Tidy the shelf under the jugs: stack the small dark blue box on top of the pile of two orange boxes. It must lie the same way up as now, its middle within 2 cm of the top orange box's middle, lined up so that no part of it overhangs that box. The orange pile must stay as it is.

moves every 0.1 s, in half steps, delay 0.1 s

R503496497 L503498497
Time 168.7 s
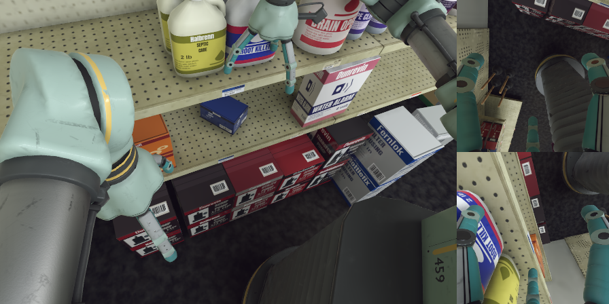C558 R526594363500600500464500407142t500418647i571541647m429541647e589560381 L473597279500600500536500593142t500582647i571459647m429459647e489541210

R507494488503490500500 L498504480507500498500
R516490474506476499500e504480498 L495512455519500492500
R525488459510464498500 L491522428531500487500
R530486450513456497500 L486528412541502484500
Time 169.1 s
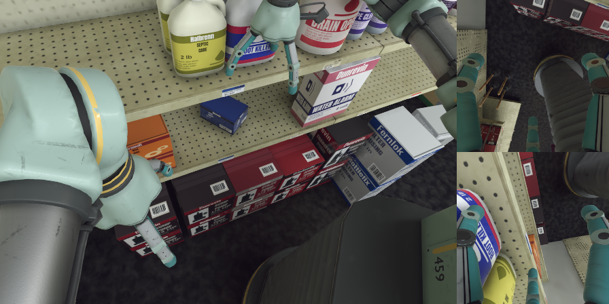C558 R527594361500600501470501405142t500418647i571541647m429541647e589559381 L473599276502600505536495593142t500582647i571459647m429459647e488542206

R531486448513454497500 L486532409545502482500
R531486455511452499500 L487532415546502481500
R527488463511452499500 L489530424548500479500
R525488469511452499500 L490530430548500479500
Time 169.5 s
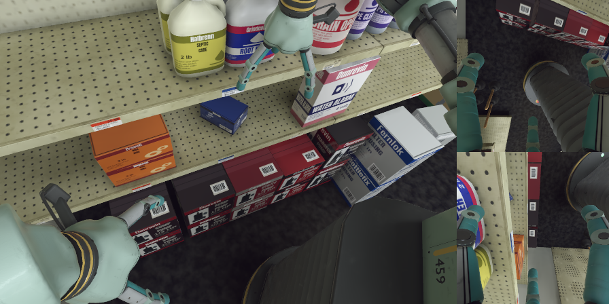C558 R532592354500600508495508400142t500418647i571541647m429541647e590555381 L471604263511595529536469588142t500582647i571459647m429459647e484554182

R523490472513452500500 L489530437548500479500
R517490475512452502500 L488530442546500481500
R518492478512452502500 L489530450546498481500
R515492481510452503500 L491530457546496481500
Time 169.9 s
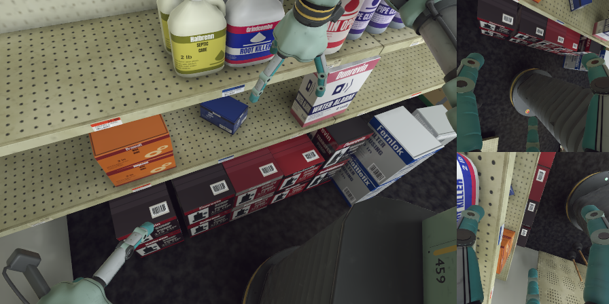C558 R535590350496599514521515403142t500418647i571541647m429541647e592553381 L469608254521583552531444577142t500582647i571459647m429459647e487568163

R515494484510452503500 L492530465548494479500
R511496486509452505500 L493530474548494482500
R510496488509452505500 L494532485548492482500
R509496489509452505500 L494534498547488484500
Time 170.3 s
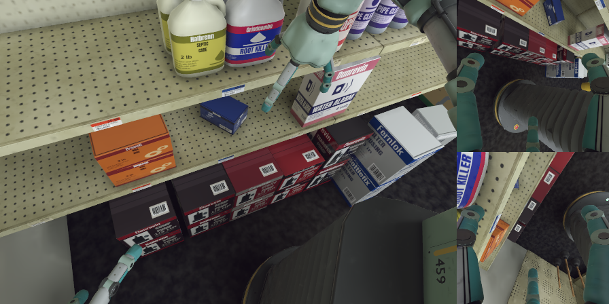C558 R536590348490598518545521413142t500418647i571541647m429541647e594552381 L468613250527564572522424560142t500582647i571459647m429459647e492581151

R509498489508452506500 L497536513547484484500
R508500491508452506500 L500538528544480487500
R508502491509452508500 L502540545543474488500
R508502491508452509500 L504542565539468490500
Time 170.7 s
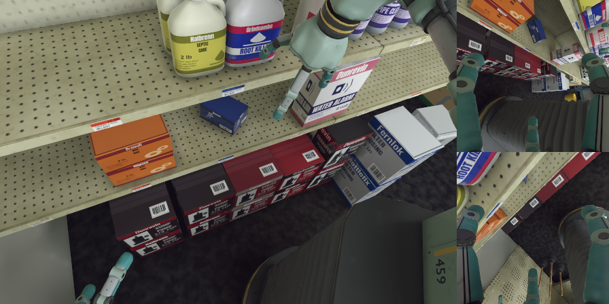C558 R537590346482597519566526429142t500418647i571541647m429541647e597552381 L467618252524542587512409541142t500582647i571459647m429459647e497593146

R506502492508452509500 L508546583535462492500
R503504493505452509500 L511548598529458495500
R503506493505454509500 L512550610524456499500
R502508491505454509500 L512550615520454501500
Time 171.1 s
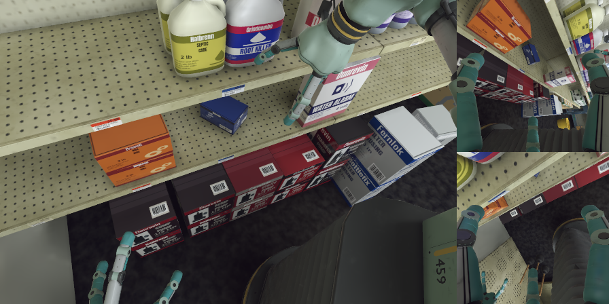C558 R537591345472595517580532450142t500418647i571541647m429541647e601554382 L467626266507525597502403525142t500582647i571459647m429459647e501607149

R502508491505458509500 L513546608516458500500
R501506493504466508500 L514534591514466501500
R501504496502474507500 L515524571512472502500
R501504496502478507500 L512520558509476502500
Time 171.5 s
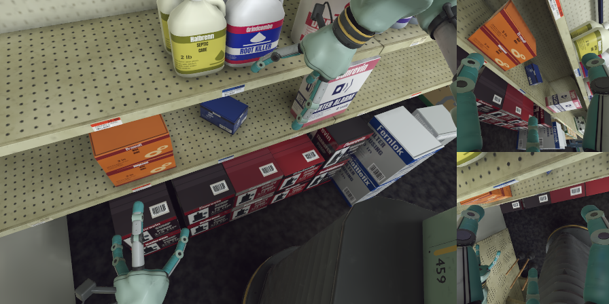C558 R537592344465593512588537469142t500418647i571541647m429541647e606557383 L468633283486517598497401516142t500582647i571459647m429459647e499613158

R501504496501478506500 L508522550506476502500
R499508494502472507500 L505534558507472503500
R499510492502464510500 L506544572509468505500
R498516490503458513500 L508550576511466506500
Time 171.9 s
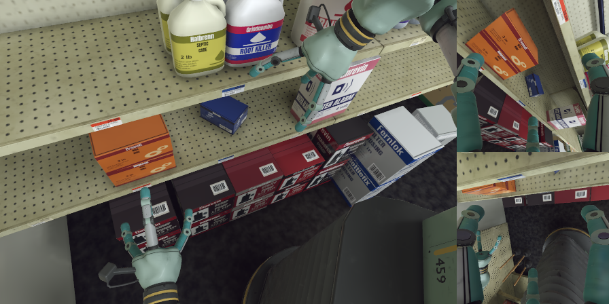C558 R537593343460591508590541482142t500418647i571541647m429541647e609559384 L469637292473512596496401511142t500582647i571459647m429459647e491604168

R496518489502456514500 L512548568511470506500
R494522488500454516500 L509534546507478503500
R494522485497454516500
R494524482497454516500 L502504507
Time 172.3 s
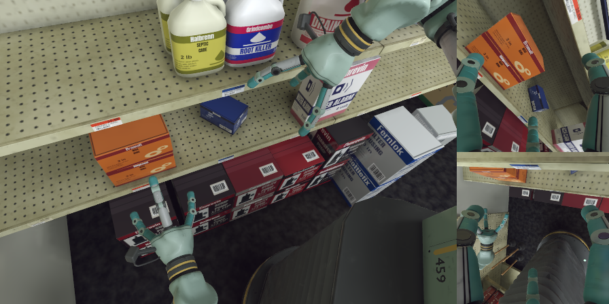C558 R536597342453588498588547504142t500418647i571541647m429541647e616563384 L469644302459506591497400505142t500582647i571459647m429459647e493614182

R494528479496454517500
R492532481498454519500 L501498498502498501500
R491538480495454519500
R489542478494454521500
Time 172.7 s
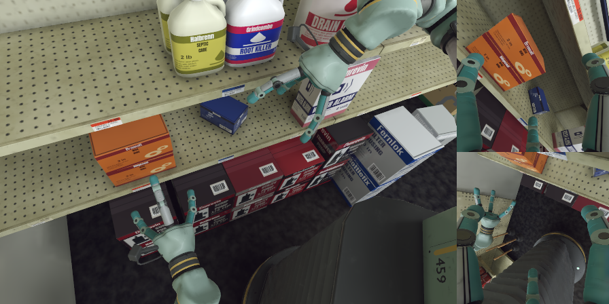C558 R534602339447583484580555524142t500418647i571541647m429541647e623567384 L469645303457505590498400505142t500582647i571459647m429459647e494616184

R486546476491456521500 L501496498500500500500
R484554475488458524500
R483560473486460524500
R481570472483464527500
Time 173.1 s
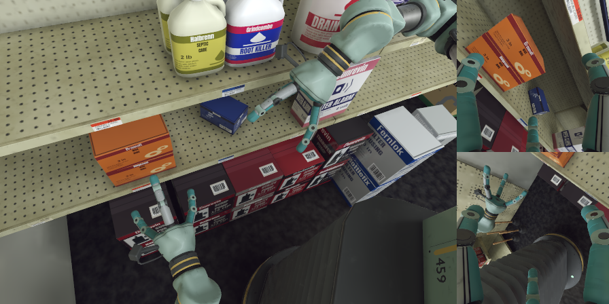C558 R532609335445576466565565539142t500418647i571541647m429541647e628571384 L469645303457505590498400505142t500582647i571459647m429459647e494616184

R478580470479468529500
R477592471475478534500
R474600474474490536500
R477602487474506536500
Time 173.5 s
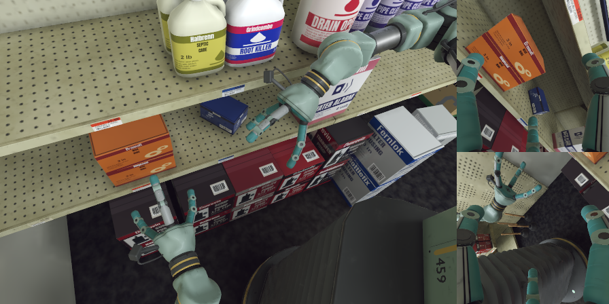C558 R528622329441562448547579540142t500418647i571541647m429541647e629575383 L469645303457505590498400505142t500582647i571459647m429459647e494616184

R481594498476520532500
R487578510483530527500
R491560518489534520500
R494546526493536515500
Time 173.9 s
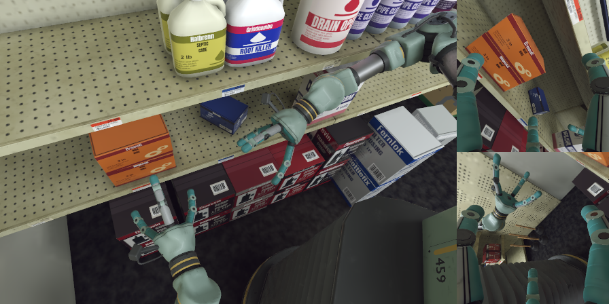C558 R525636329427543447535590525142t500418647i571541647m429541647e628582383 L469645303457505590498400505142t500582647i571459647m429459647e494616184

R496538533496540512500
R499534543495544509500
R500530551497548507500e518528491
R499526558498548506500
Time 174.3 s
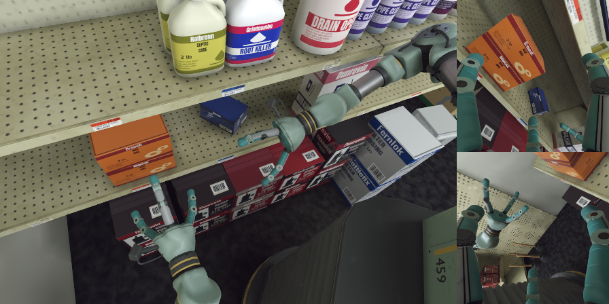C558 R523643335415537463534593515142t500418647i571541647m429541647e631588381 L469645303457505590498400505142t500582647i571459647m429459647e494616184

R501522562500548503500
R501516560502544501500
R502510542500532500500
hold
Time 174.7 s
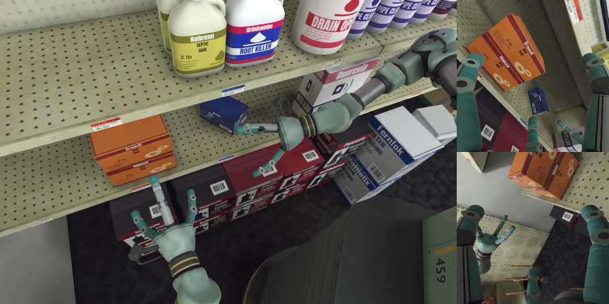C558 R523646345408535485535594505142t500418647i571541647m429541647e633591380 L469645303457505590498400505142t500582647i571459647m429459647e494616184

hold
hold
hold
hold
hold
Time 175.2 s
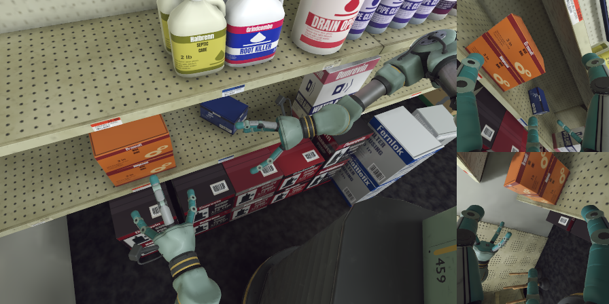C558 R523647347407535489535594503142t500418647i571541647m429541647e633592380 L469645303457505590498400505142t500582647i571459647m429459647e494616184

R503496497
R503494497 L500494497
hold
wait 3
R502498522502508501500
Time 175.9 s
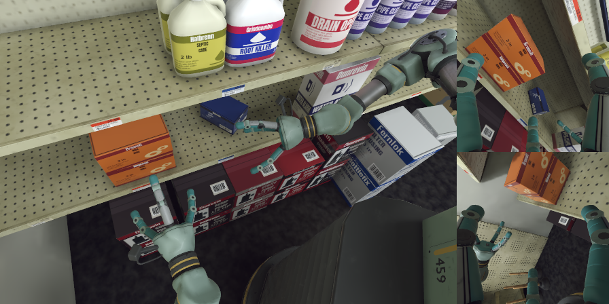C558 R523647347407535489535594503142t500418647i571541647m429541647e633591380 L469644303457505590498400505142t500582647i571459647m429459647e494616184

R502500548503518503500
R504502581503528503500
R507502600502536501500
R507502616502542501500
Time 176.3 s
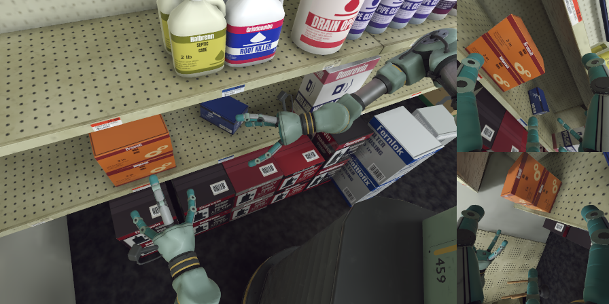C558 R523647355406534499534594501142t500418647i571541647m429541647e634591380 L469644303457505590498400505142t500582647i571459647m429459647e494616184

R506504620500544500500
R503508621500546500500 L503498497
R498514617500546500500
R495524609500546497500
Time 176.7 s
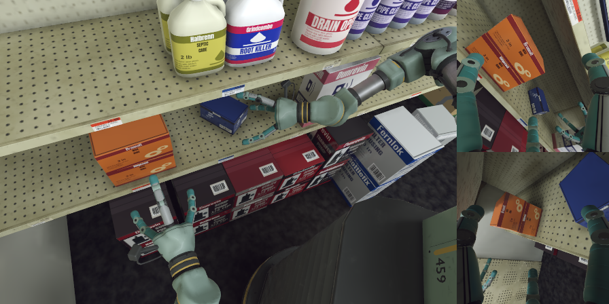C558 R523648375408534521534594493142t500418647i571541647m429541647e634590380 L469644303457505590498400505142t500582647i571459647m429459647e494616184

R489532599500546497500
R483540584498544496500
R479544571498540496500
R479546552498534496500
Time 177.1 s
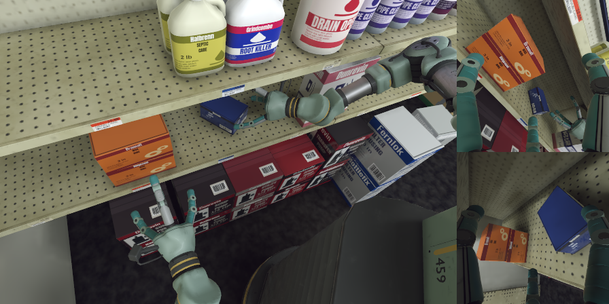C558 R521654392416536542532593484142t500418647i571541647m429541647e631596380 L469644303457505590498400505142t500582647i571459647m429459647e494616184

R481540536500528497500
R487526520
hold
hold
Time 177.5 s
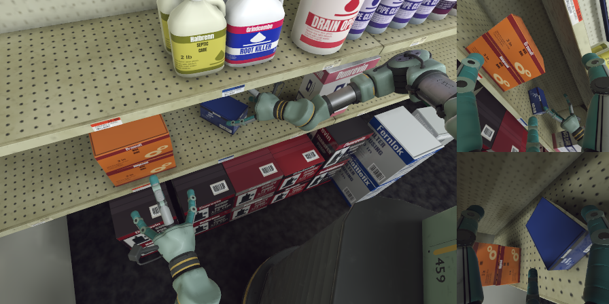C558 R518660398424537553531593479142t500418647i571541647m429541647e624604378 L469645303457505590498400505142t500582647i571459647m429459647e494616184

R501498498
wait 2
R496514502500502500500
R491532505
R484546507
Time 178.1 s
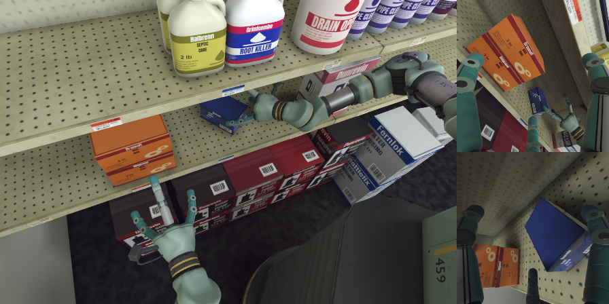C558 R518661399424537554531593479142t500418647i571541647m429541647e624605378 L469644303457505590498400505142t500582647i571459647m429459647e494616184

R482548509
R482540509
R488532508
R492520504
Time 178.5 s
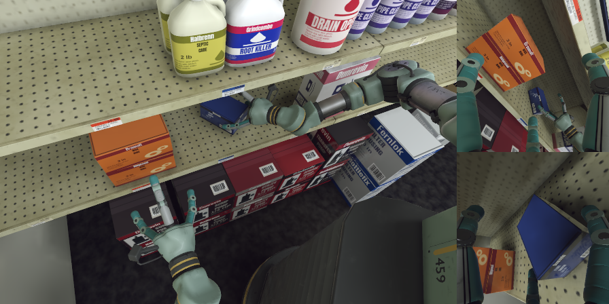C558 R515669400425537554530593478142t500418647i571541647m429541647e620611376 L469645303457505590498400505142t500582647i571459647m429459647e494616184

hold
hold
hold
hold
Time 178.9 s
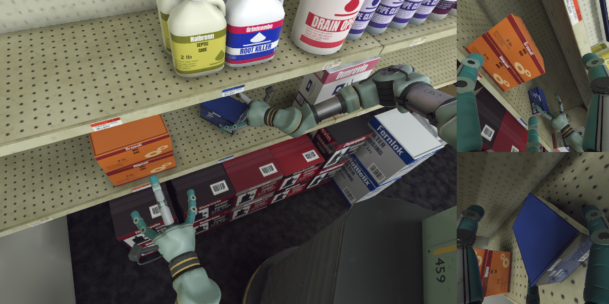C558 R514672401425537554530593478142t500418647i571541647m429541647e619613375 L469644303457505590498400505142t500582647i571459647m429459647e494616184

Rt500504500i497498500m503498500
Rt500512500i490494500m510494500
Ri490494500m510494500
Rt500510500i491495500m509495500
Rt500507500i491495500m509495500
Rt500506500i491495500m509495500
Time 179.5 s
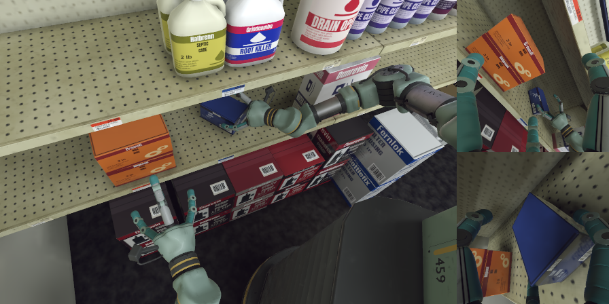C558 R514672401425537554531593478123t500430647i560535647m440535647e619613375 L469644303457505590498400505142t500582647i571459647m429459647e494616184

Rt500505500i491495500m509495500
Rt500506500i502501500m498501500
Rt500507500
Rt500507500i502502500
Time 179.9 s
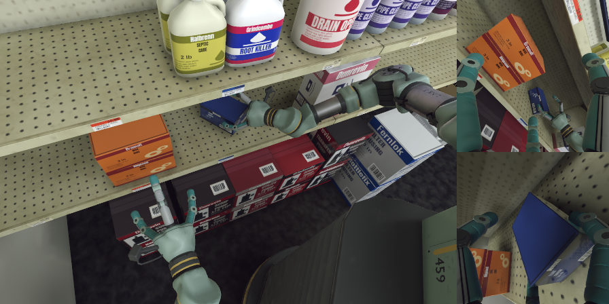C558 R514672401425537554531593478112t500437647i557532647m444532647e619613375 L469645303457505590498400505142t500582647i571459647m429459647e494616184

Rt500507500
Rt500497500i494497501m506497501
Rt500496500i497499500m502499500
Rt500497500i491495500m509495500
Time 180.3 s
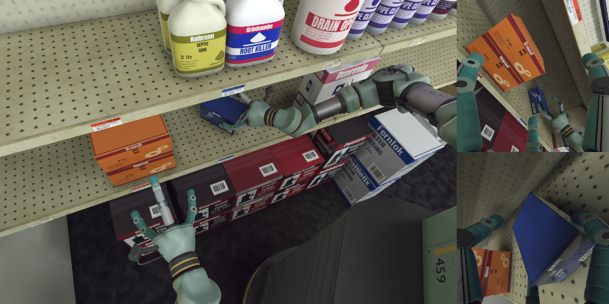C558 R514672401425537554530593478110t500445647i558533647m442533647e619613375 L469644303457505590498400505142t500582647i571459647m429459647e494616184

Rt500503500i500501500m500501500
Rt500503500i492496501m508496501
Rt500509500i484491501m516492501
Rt500512499i477487500m523488500
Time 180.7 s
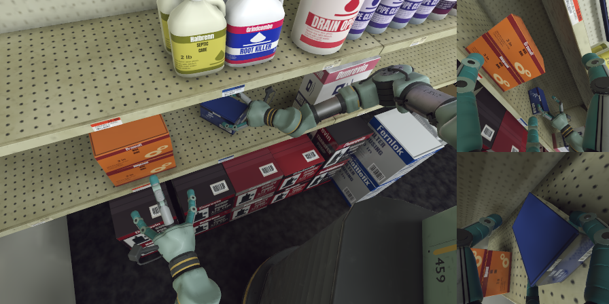C558 R514672401425537554531593478109t500443647i557532647m443532647e619613375 L469644303457505590498400505142t500582647i571459647m429459647e494616184

hold
hold
Rt500502500
hold
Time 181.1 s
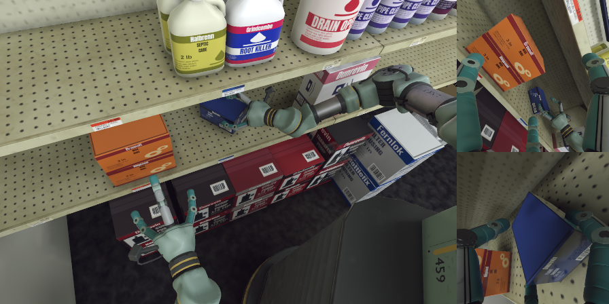C558 R514672401425538554531593478096t500455646i555526647m445526647e619613375 L469644303457505590498400505142t500582647i571459647m429459647e494616184

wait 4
R497494482500490500500
R492494462500478500500i479494500m521494500
R487494443500466500500e504484508
R486496435500460500500
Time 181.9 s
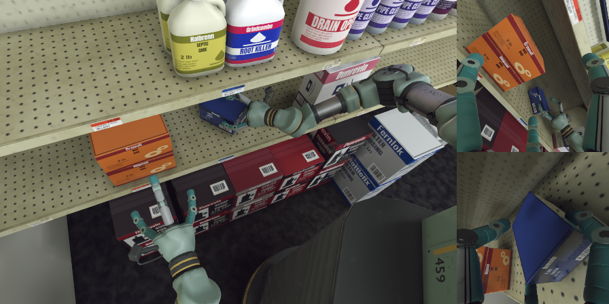C558 R513672399423538551531593480095t500455646i556526647m445526647e619613375 L469645303457505590498400505142t500582647i571459647m429459647e494616184

R486494432500456500500
R486496435500454500500
R486494437500452500500
R488496442500452500500
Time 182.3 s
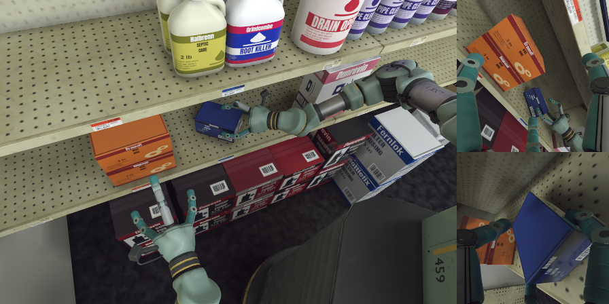C558 R511671389413538532535593487095t500455646i556526647m445526647e620610376 L469644303457505590498400505142t500582647i571459647m429459647e494616184

R488494444500452500500
R488496444500454500500
R485496449500460500500e523566462
R492498462500468500500e532592441
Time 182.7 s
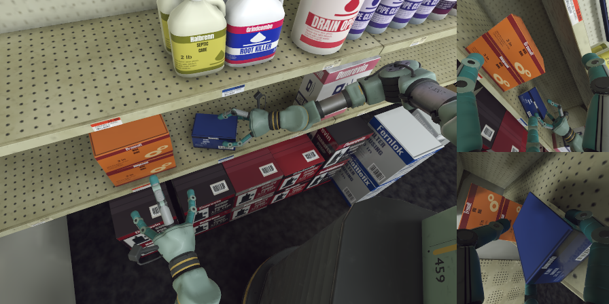C558 R508671379408537509537593496095t500455646i556526647m445526647e622611375 L469644303457505590498400505142t500582647i571459647m429459647e494616184

R500498474501476498500e529596436
R505498484501478498500e521580442
R502496478501474498500
R494496469500466500500
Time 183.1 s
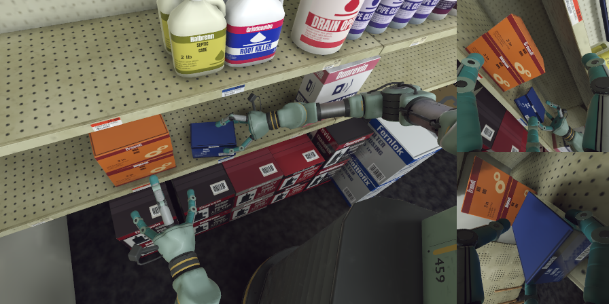C558 R507672373408538494538592503095t500455646i556526647m445526647e627624367 L469644303457505590498400505142t500582647i571459647m429459647e494616184

R490492461499460502500m520494500
R489492460499458502500t500499500
R491490467500466503500i479494500
hold
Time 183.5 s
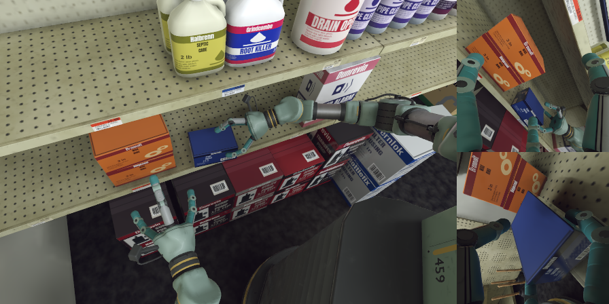C558 R506672368411538476537592510095t500455646i556526647m445526647e624630363 L469645303457505590498400505142t500582647i571459647m429459647e494616184

R497494487t500501500m521494500
Rt500501500i478494500
hold
hold
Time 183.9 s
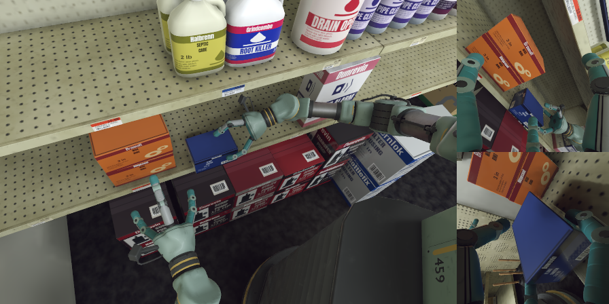C558 R505672365413538469535593513095t500455646i556526647m445526647e622630363 L469644303457505590498400505142t500582647i571459647m429459647e494616184

Rt500499500i480492500m519493500
Rt500490502i489497502m510498502
Rt500475502i504506502m495506501
Rt500471500i513511499m486512499
Rt500476498i514512498m486512498
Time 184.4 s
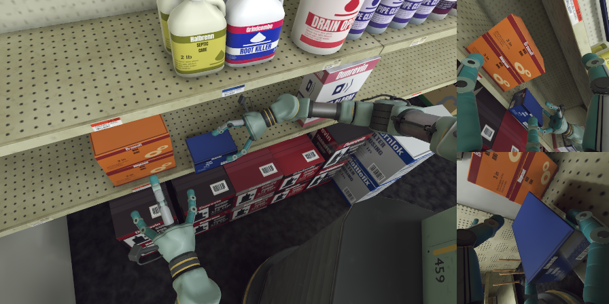C558 R505672365413538468535593513110t500439649i557529649m443529649e622630363 L469644303457505590498400505142t500582647i571459647m429459647e494616184

Ri510510497m490510497
Rt500494499i503505499m497505499
hold
hold
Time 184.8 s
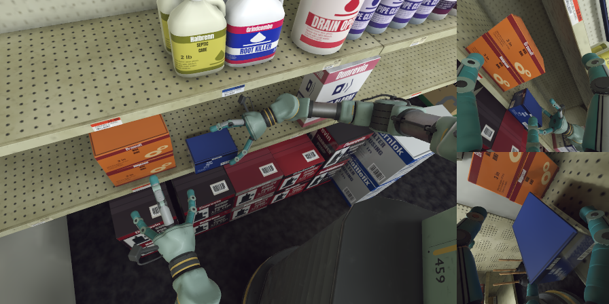C558 R505671365413538468535593513142t500421647i569540646m431540646e622630363 L469644303457505590498400505142t500582647i571459647m429459647e494616184

hold
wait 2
R503490500 L505496504
R506468499499500502500 L519498518
R510440500 L537500537502502501500
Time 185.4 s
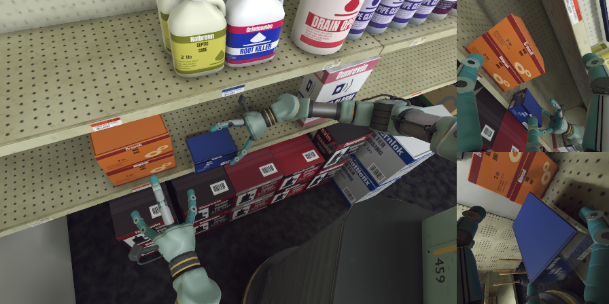C558 R505671365413538468535593513142t500421646i568539646m431540647e622630363 L470644303457505590498400505142t500582647i571459647m429459647e494616184

R519408502497500503500 L556502558504502501500
R534388499499502504500 L570504572506502502500
R561392488499506504500 L575504579506502502500e523532583
R589412472499510504500 L577504580
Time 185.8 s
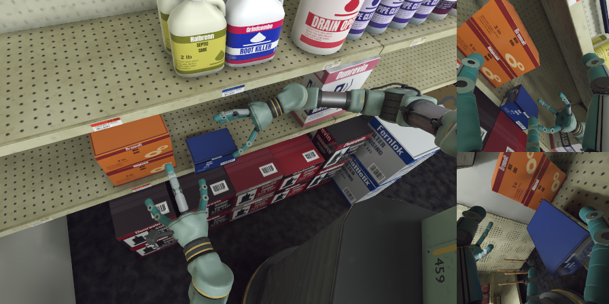C558 R509658366412536469534593512142t500421646i568539646m431540647e626624367 L478645313458503591499400503142t500582647i571459647m429459647e495620191

R605438462499514502500 L575504576504502501500
R610460455499514502500 L569504571504502501500
R607474453500514500500 L564504567
R604480453500514500500 L561506565502502501500
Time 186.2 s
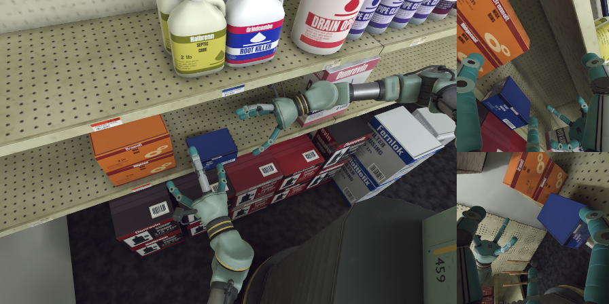C558 R525648362410535475534594509142t500421646i568539647m431540647e644609371 L489646325459501591499400500142t500582647i571459647m429459647e500625204

R602482456500514500500 L561506565
R602484456500514500500 L561506562
R599484459500512500500 L559508560
R591486463501512498500 L554506554
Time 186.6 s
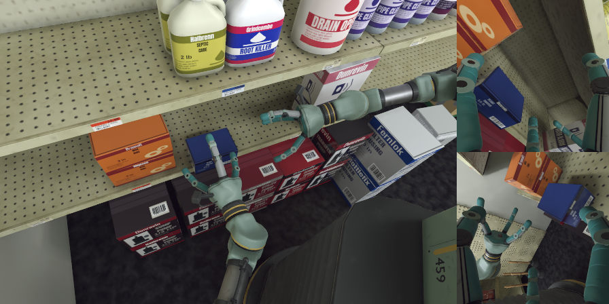C558 R541646355408535483535594506142t500421646i568539647m431540647e659600367 L498648336460500592500400500142t500582647i571459647m429459647e505629215

R576486469501510498500 L543504545
R550490479 L529502528e521502538
hold
hold
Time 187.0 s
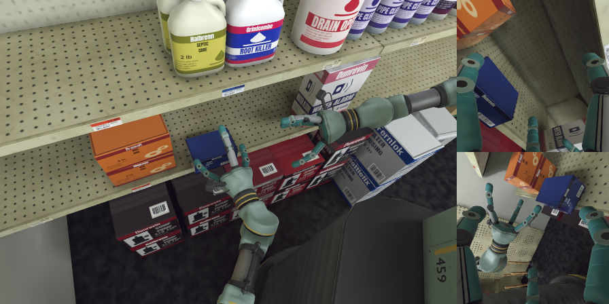C558 R552644352408536488536593505142t500421646i568539647m431540647e670594361 L504649343460500591500400500142t500582647i571459647m429459647e510631223

L503498500
hold
hold
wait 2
R500504497e500512497 L501502498e500506503
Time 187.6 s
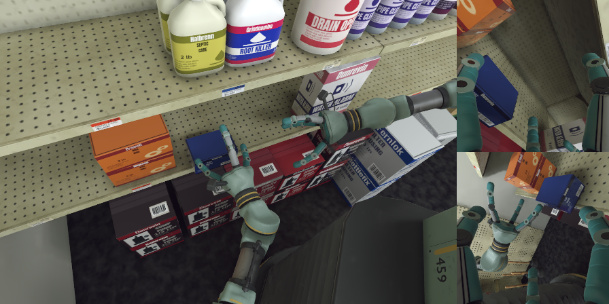C558 R553644351408536488536593505142t500421646i568539647m431540647e671594360 L505649343460500592500400500142t500582647i571459647m429459647e511630224

R500516497e500524497 L501514498e500518503
R501532498e501538498 L501530498e500534503
R501546498e500554497 L500548497e502548504
R501560498e501570493 L500560497e505558504
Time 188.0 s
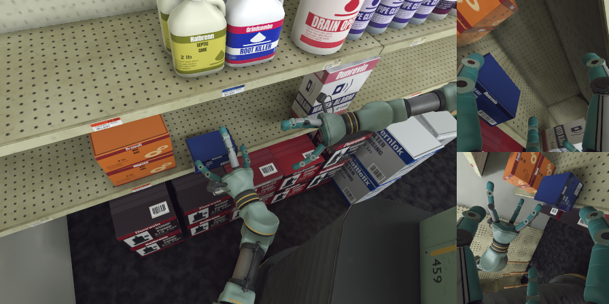C558 R553648351408536488536593505142t500421646i568539647m431540647e672597359 L505652344460500592500400500142t500582647i571459647m429459647e511633224

R501562498e501574493 L500564497e506560502
R503560497e501568496 L501560498e505560504
R501556496e498562499 L501556498e502558504
R500554497e499558502 L501552498e500556503
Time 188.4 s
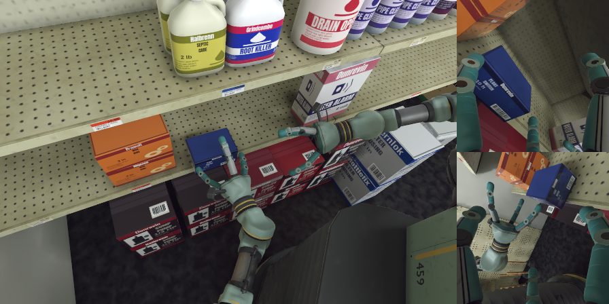C558 R553658352407536488536593505142t500421646i568539647m431540647e672607358 L505663343460500591500400500142t500582647i571459647m429459647e511642224

R500554497e499560502 L501552498e500556503
R500552497e499558502 L501552498e500556503
R501552498e499558502 L501552498e500556503
R501554498e500558500 L501554498e500558503
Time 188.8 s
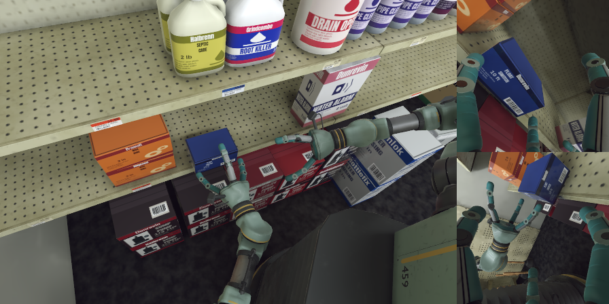C558 R553667351408536488536593505142t500421646i568539647m431540647e672617358 L505672344460500591500400500142t500582647i571459647m429459647e511651224

R501554498e499558502 L501554498e500558503
R500556497e500562500 L500556497e500560503
R500554497e499560502 L500556497e500560503
R500548497e498552506 L500550497e499556502
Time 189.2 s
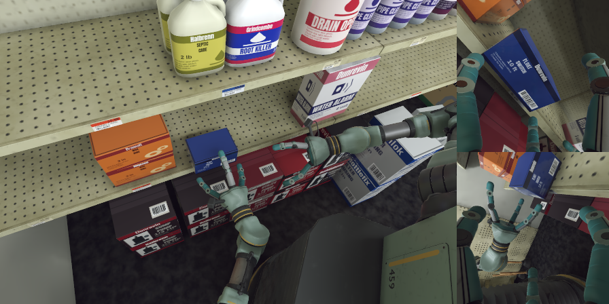C558 R553676351408536488536593505142t500421646i568539647m431540647e672626358 L505681344460500591500400500142t500582647i571459647m429459647e511660224

R501536498e498538509 L501536498e496548502
R501520498e497522507 L501520498e496530502
Le497514503
hold
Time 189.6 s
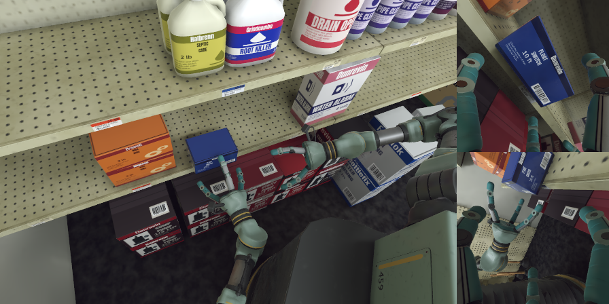C558 R553682351408536488536593505142t500421646i568539647m431540647e672632359 L505687344460500592500400500142t500582647i571459647m429459647e511668224

hold
hold
L495500509t500497500i497502500m503502500
L488498521t500495500i496503500m504503500
L483498530t500495500i496502500m504502500
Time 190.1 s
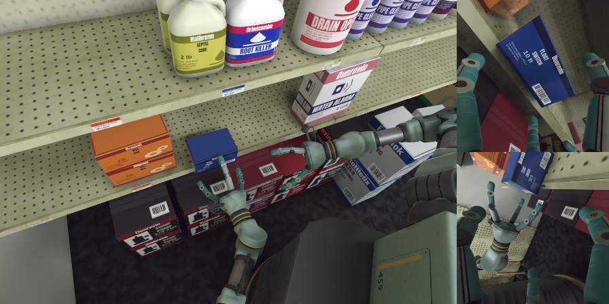C558 R553682351408536488536593505142t500421646i568539647m431540647e672632359 L505687344460500592500400500142t500580647i569460647m431460647e511668224

L482498535t500496500i496502500m504502500
L485498531i499500500m501500500
R500498497 L486498527t500493502i489506503m511506503
L491498518t500499500i499501500m501501500
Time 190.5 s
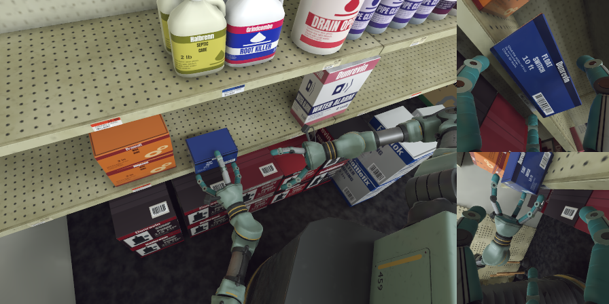C558 R553682351408536488536593505142t500421647i568539647m431540647e672632359 L502687350460500592500400500135t500575647i565462647m435462647e512667229

Lt500492502i488507503m512507503
Lt500481502i475514501m525514501
Lt500498500i497502500m503502500
Lt500508498i510494497m490494497
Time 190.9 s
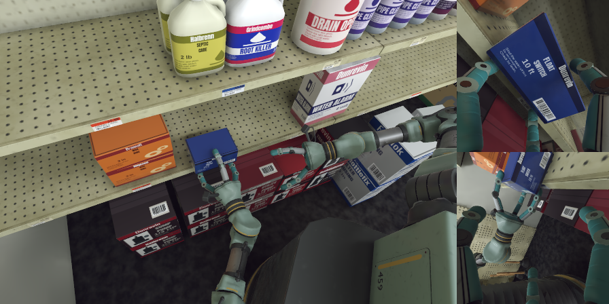C558 R553683351408536488536593505142t500421646i568539647m431540647e672632359 L501687351460500592500400500099t500562649i548472650m452472650e513666231

Lt500514497i520489496m480489496
Lt500508498i512493497m488493497
Lt500502499
Li501500500m499500500
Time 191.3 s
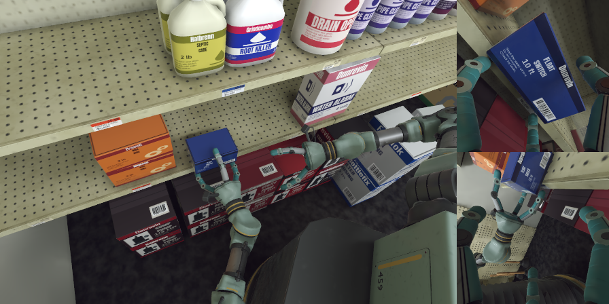C558 R553683351408536488536593505142t500421646i568539647m431540647e672632359 L501687351460500592500400500133t500575647i564463647m436463647e513666231

Lt500499500
hold
Lt500493500i496502500m504502500
Lt500495500
Lt500496500i496502500m504502500
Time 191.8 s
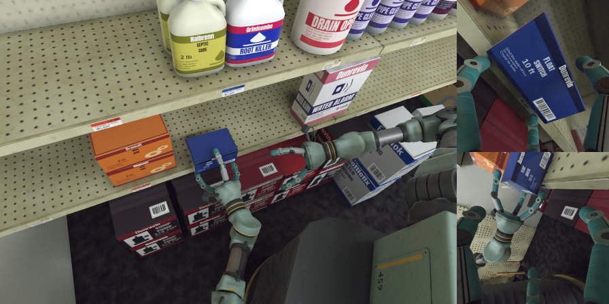C558 R553683351408536488536593505142t500421646i568539647m431540647e671632359 L501687351460500592500400500131t500573647i564463647m436463647e513666231

Lt500498500i496502500m504502500
Li496502500m504502500
Li496502500m504502500
Lt500498500i496502500m504502500
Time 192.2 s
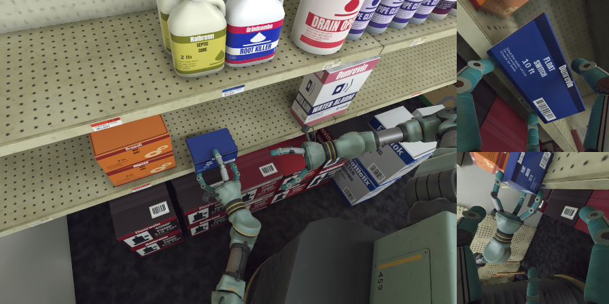C558 R553683351408536488536593505142t500421646i568539647m431540647e672632359 L501687351460500592500400500118t500567647i557467647m443467647e513666231

Lt500497500i496503500m504503500
Lt500497500i496503500m504503500
Lt500497500i496503500m504503500
Lt500497500i496502500m504502500
Lt500496500i496502500m504502500
Lt500496500i495502500m504502500
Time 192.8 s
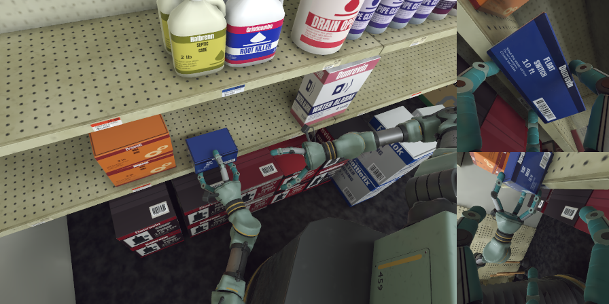C558 R553683351408536488536593505142t500421646i568539647m431540647e672632359 L501687351460500592500400500105t500563647i551471647m449471647e513666231

Lt500501500i496502500m504502500
Li496503500m504502500
Li496503500m504502500
Li496503500m504503500
Li496502500m504503500
Li500499500m504503500
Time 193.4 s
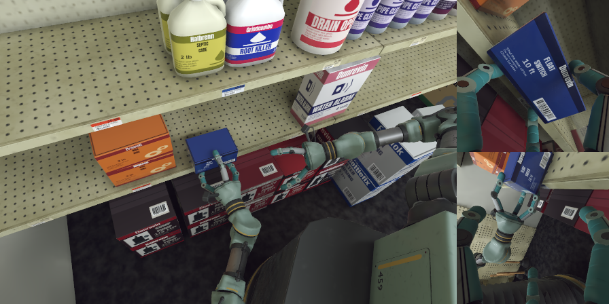C558 R553683351408536488536593505142t500421646i568539647m431540647e671632359 L501688351460500592500400500096t500564647i545474647m455474647e513666231

Li501500500m504503500
Lm504503500
Li501500500m504503500
Lm504503500
Lm504503500
hold
Lm504503500
hold
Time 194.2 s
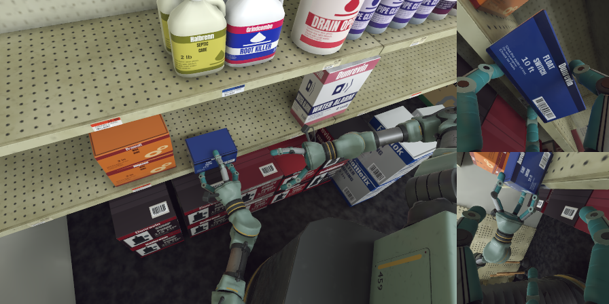C558 R553683351408536488536593505142t500421646i568539647m431540647e672632359 L501688351460500592500400500094t500564647i546474647m459475647e513666231

Lm504504500
Lt500490500i496503500m503504499
Lt500479499i482511497m517512496
Lt500469497i469518492m529519490
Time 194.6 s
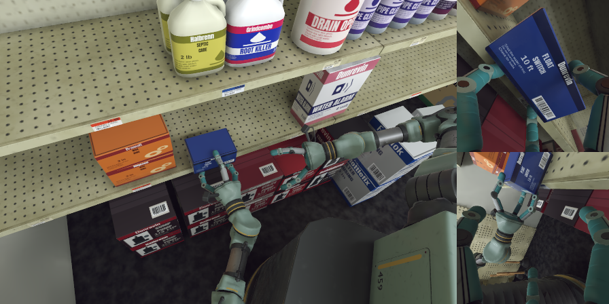C558 R553683351408536488536593505142t500421647i568539647m431540647e672632359 L501688351460500592500400500091t500562646i545474647m460475647e513666231

Lt500466495i466521489m534523486
Lt500462494i473522490m529525487
Li483522492m519525490
Lt500463494i488523493m515526491
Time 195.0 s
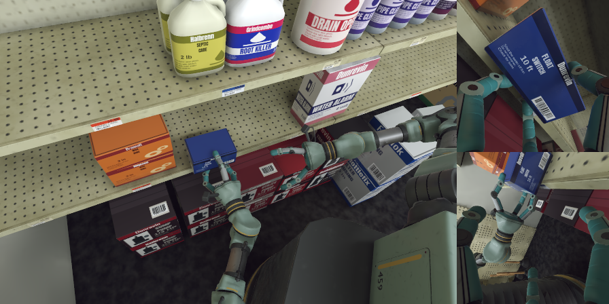C558 R553683351408536488536593505142t500421646i568539647m431540647e672632359 L501687351460500591500400500071t500560646i526476644m476476644e513666231

Li489524493m514527491
hold
Li490524493m512528491
L500492497i491524493m511528491
L501474496i492525494
L501448496m510528491
L504414498502498501500i493525494
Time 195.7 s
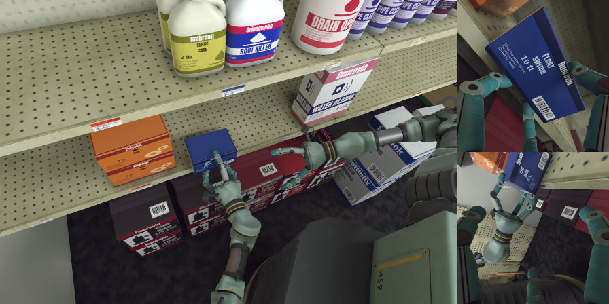C558 R553683351408536488536593505142t500421646i568539647m431540647e672632359 L501687351460501591499400500071t500561646i527477644m476476644e512666231

L506386502i494525494m508529492
L509366508503496503500e466444516
L510358510503494503500i495526494m507530492e467436525
L511356512i496526495m506531492
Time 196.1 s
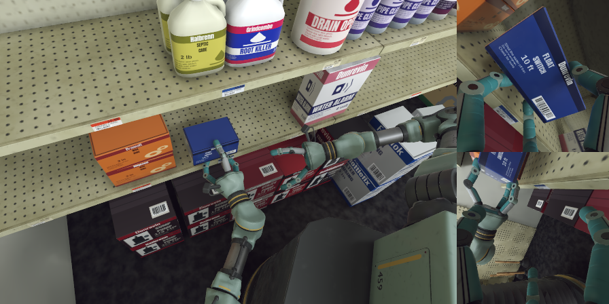C558 R553683351408536488536593505142t500421646i568539647m431540647e672632359 L501670352458500591500400500071t500561646i527477645m476477644e507660231

L511356512502494501500
L504356511502494501500i497527495m506529493
L491360505502492501500
L456386490
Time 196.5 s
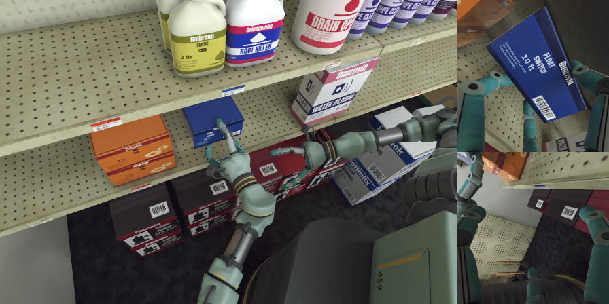C558 R553683351408536488536593505142t500421646i568539647m431540647e672632359 L502648354455500589500400500071t500562646i528478645m476477644e503649235

L423420474
L392456459
L376478449
L371490447
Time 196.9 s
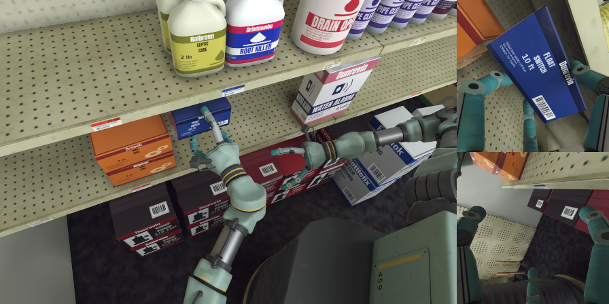C558 R553683351408536488536593505142t500421646i568539647m431540647e671632360 L490636350453500588500400500071t500562646i528478645m476477645e497640233

L371496447
L371500447
L372500448
L381500450
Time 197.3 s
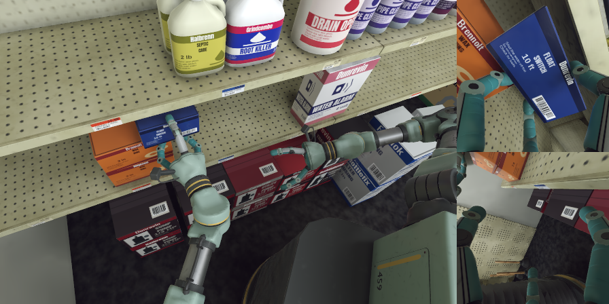C558 R553683351408536488536593505142t500421646i568539647m431540647e672632359 L470636342453500589500400500071t500562646i528478645m476477645e490635221

L393498455
L412498463
L428496468
L454496478
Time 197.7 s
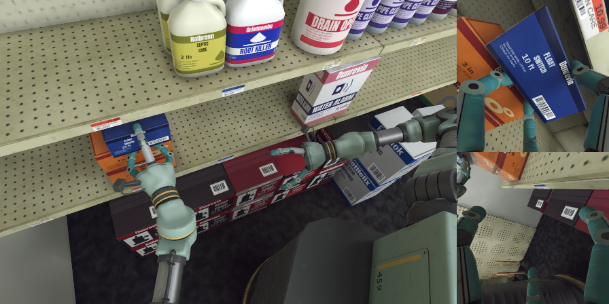C558 R553683351408536488536593505142t500421646i568539647m431540647e672633359 L453637335454500589500400500071t500562646i528478645m476477645e487633213

hold
hold
hold
hold
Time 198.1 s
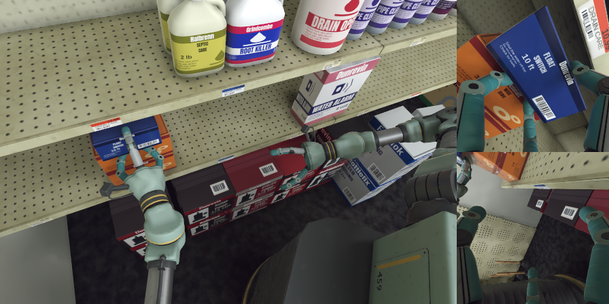C558 R553683351408536488536593505142t500421646i568539647m431540647e672633359 L448637333453500589500400500071t500562646i528478645m476477645e487632212

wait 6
L502498501
L502504504
L501506506
L501508506
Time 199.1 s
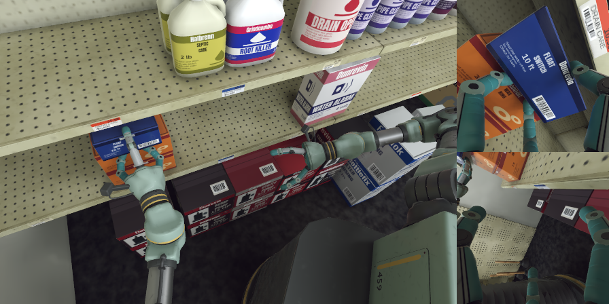C558 R553683351408536488536593505142t500421646i568539647m431540647e672633359 L448638334453500588500400500071t500562646i528478645m476477645e487633212

L499508504
L502508501i497526494
L501506498
L501504498
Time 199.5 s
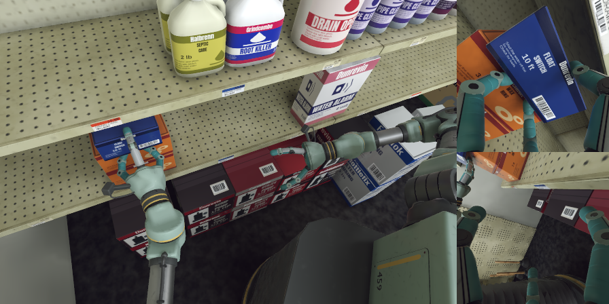C558 R553683351408536488536593505142t500421646i568539647m431540647e672633359 L448640335453500588500400500071t500562646i528478645m476477645e488635213

L501504498
L501504498
L503506497502500501500
L501508498
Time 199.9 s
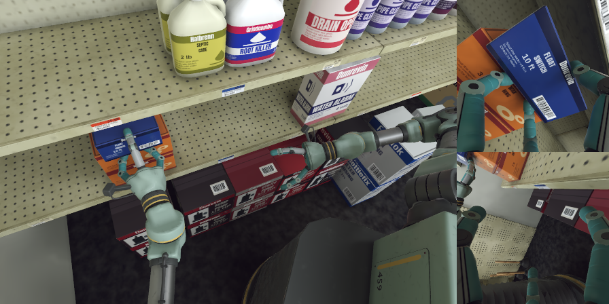C558 R553683351408536488536593505142t500421646i568539647m431540647e672633359 L448641335453499588500400499071t500563646i528479645m476478645e488636214

L501494498
Lt500461495i499524495
hold
hold
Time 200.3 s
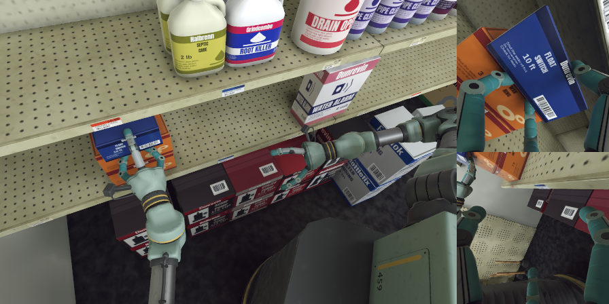C558 R553683351408536488536593505142t500421646i568539647m431540647e672633359 L448641335454499589500400499071t500563645i528479645m475479645e488637214

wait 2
Lt500480500i496508498m507510497
Lt500501500i499500500m501500500
L503496497t500502500i501500500m499500500
Lt500503500i503500500m497500500
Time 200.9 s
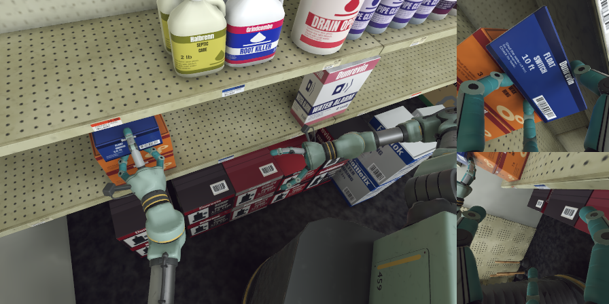C558 R553683351408536488536593505142t500421646i568539647m431540647e672633359 L448641335453499589500400499073t500564645i527477645m476477645e488636214

Lt500503500i505500500m496500500
Lt500505500i513496501m487496501
Lt500511501i529488501m469487501
Lt500507501i534486499m462484499
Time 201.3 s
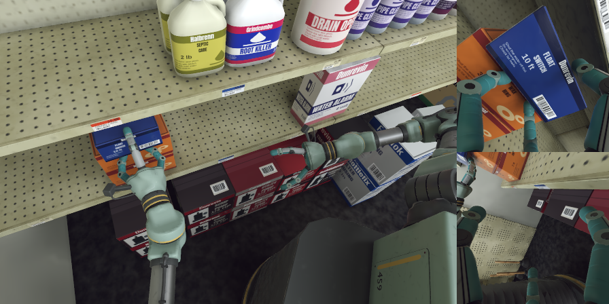C558 R553683351408536488536593505142t500421646i568539647m431540647e672633359 L448640335453499588501400499086t500569645i535475646m469475645e488636213

Lt500503501i521492500m476492500
Lt500497501i507499500m492499500
Lt500494501i498502501m502504501
Lt500493500
L503496490i498501500
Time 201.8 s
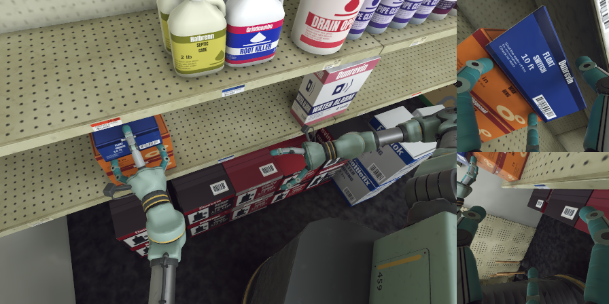C558 R553683351408536488536593505142t500421646i568539647m431540647e672633359 L448641335453499588501400499123t500571647i559466647m441466647e488637214

L510496478t500497500
L515496466t500499500
L518496458
L517498463
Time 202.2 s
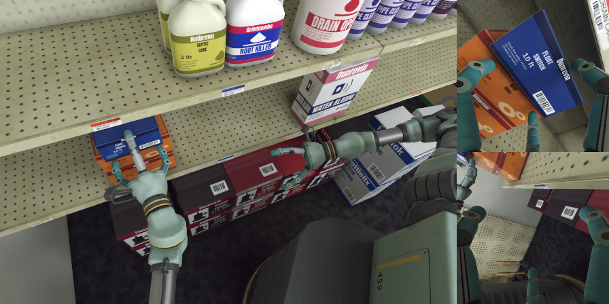C558 R553683351408536488536593505142t500421646i568539647m431540647e672633359 L450640332453499588501400499118t500567647i558467647m442467647e488637211

L511498473
hold
hold
hold
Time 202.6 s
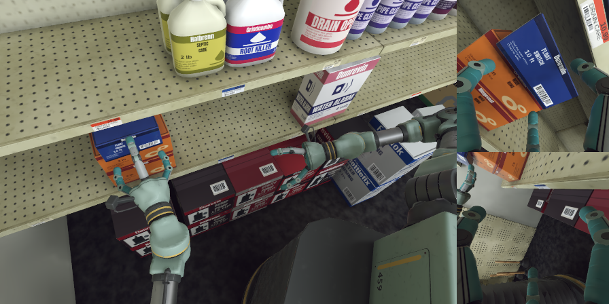C558 R553683351408536488536593505142t500421646i568539647m431540647e672633359 L451641328453499588501400499118t500567647i558467647m442467647e487637206

hold
L503490497506502502500t500492500i493504500m507504500
L501484496512504504500t500489500i490506500m510506500
L501478493515504507500t500490500
L499476492517504508500t500499500i496503500m504502500
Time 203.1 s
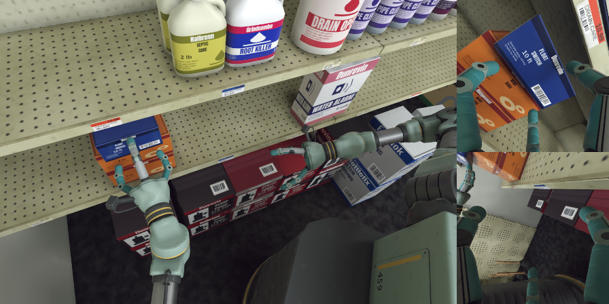C558 R553683351408536488536593505142t500421646i568539647m431540647e672633359 L451639328454495589502400496102t500559647i551470646m449471647e487638206

L499476492518504509500t500491500i486508500m514508500
L499476492519504508500t500502500i499501500m501501500
L499476492519504508500t500499500
L498478493517504508500t500502500i505497500
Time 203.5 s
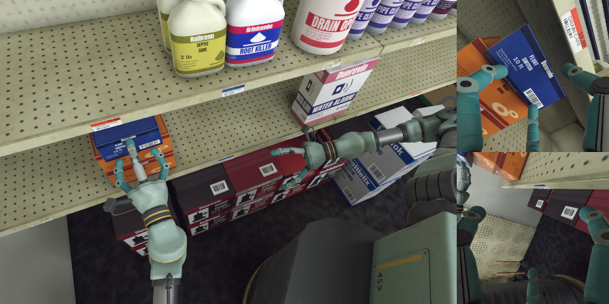C558 R553683351408536488536593505142t500421646i568539647m431540647e672633359 L451636327457485589506401486087t500555647i543475647m457475647e490646205

L495484503513502506500
L489490517m499499500
L487496528
L484496533502500501500
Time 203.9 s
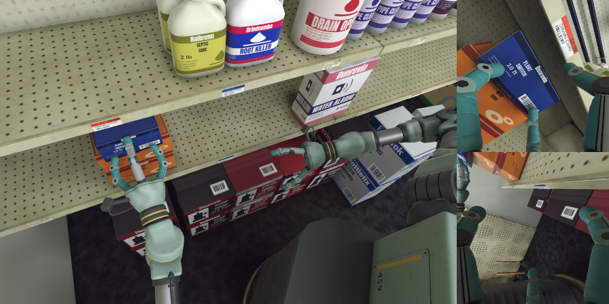C558 R553683351408536488536593505142t500421646i568539647m431540647e672633359 L450633328459478588509402480094t500556647i547473647m453473647e494653208

L484498536
L484496536
L485496534
L488496531i501499500
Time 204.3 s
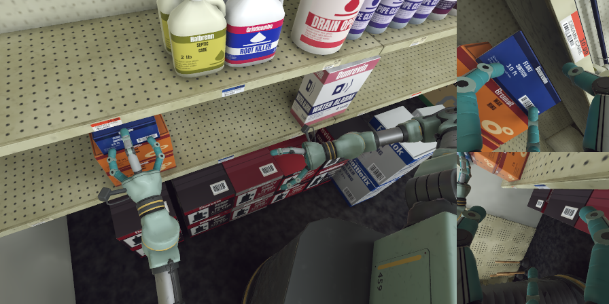C558 R553683351408536488536593505142t500421646i568539647m431540647e672633359 L447634334459477588510403480094t500555647i547473647m452473647e497654216

L491498521m500499500
hold
hold
L501496498
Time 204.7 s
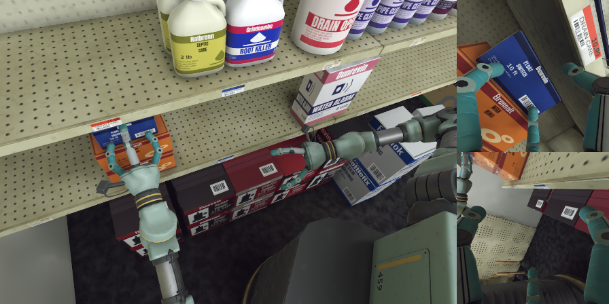C558 R553683351408536488536593505142t500421646i568539647m431540647e672633359 L446634338459478588510403480094t500555647i548473647m453473647e500656222

hold
Li500498500m500498500
L506492487i500499500
L516492467
L527494437m499500500
L539496413
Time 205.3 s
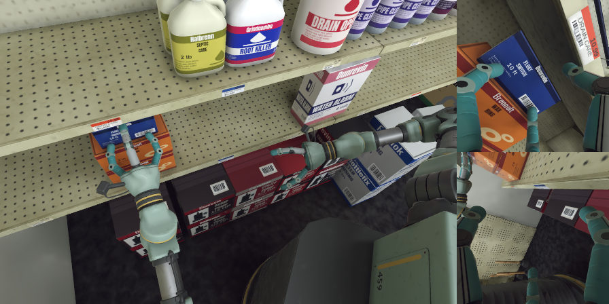C558 R553683351408536488536593505142t500421646i568539647m431540647e672633359 L446633336459477588510403480094t500555647i547472647m453471647e498655220

L545498403m500501500
L547498404
L541500415
L533500427
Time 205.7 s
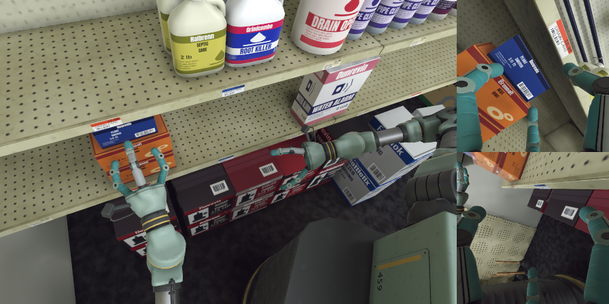C558 R553683351408536488536593505142t500421646i568539647m431540647e672633359 L453633323458477588510403480095t500555647i547472647m452472647e493653203

L525498446
L516496467
hold
L503496493
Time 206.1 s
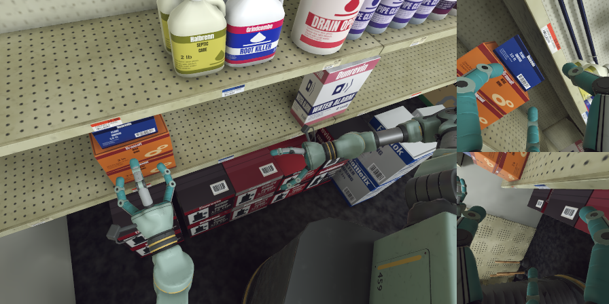C558 R553683351408536488536593505142t500421646i568539647m431540647e672633359 L457634313459478588510403480094t500555647i547472647m452472647e492653192

hold
hold
hold
hold
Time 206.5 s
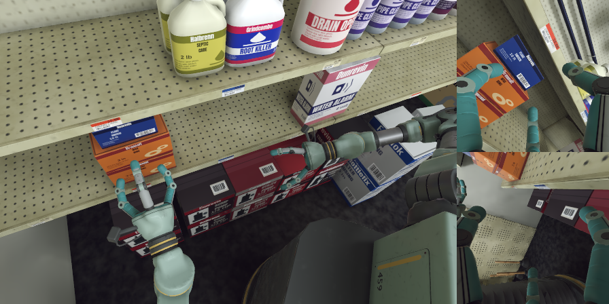C558 R553683351408536488536593505142t500421646i568539647m431540647e672633359 L458633313459477588510403480094t500555647i547472647m452472647e492653191

hold
hold
hold
hold
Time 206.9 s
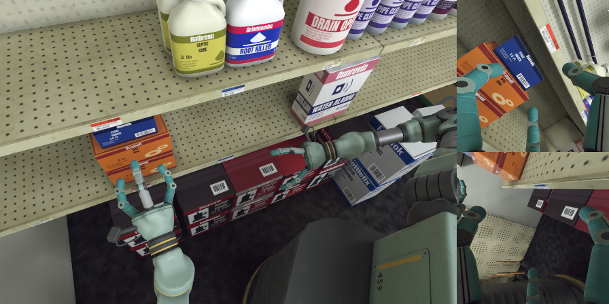C558 R553683351408536488536593505142t500421646i568539647m431540647e672633359 L458633313459477588510403480094t500555647i547472647m452472647e492653191

done
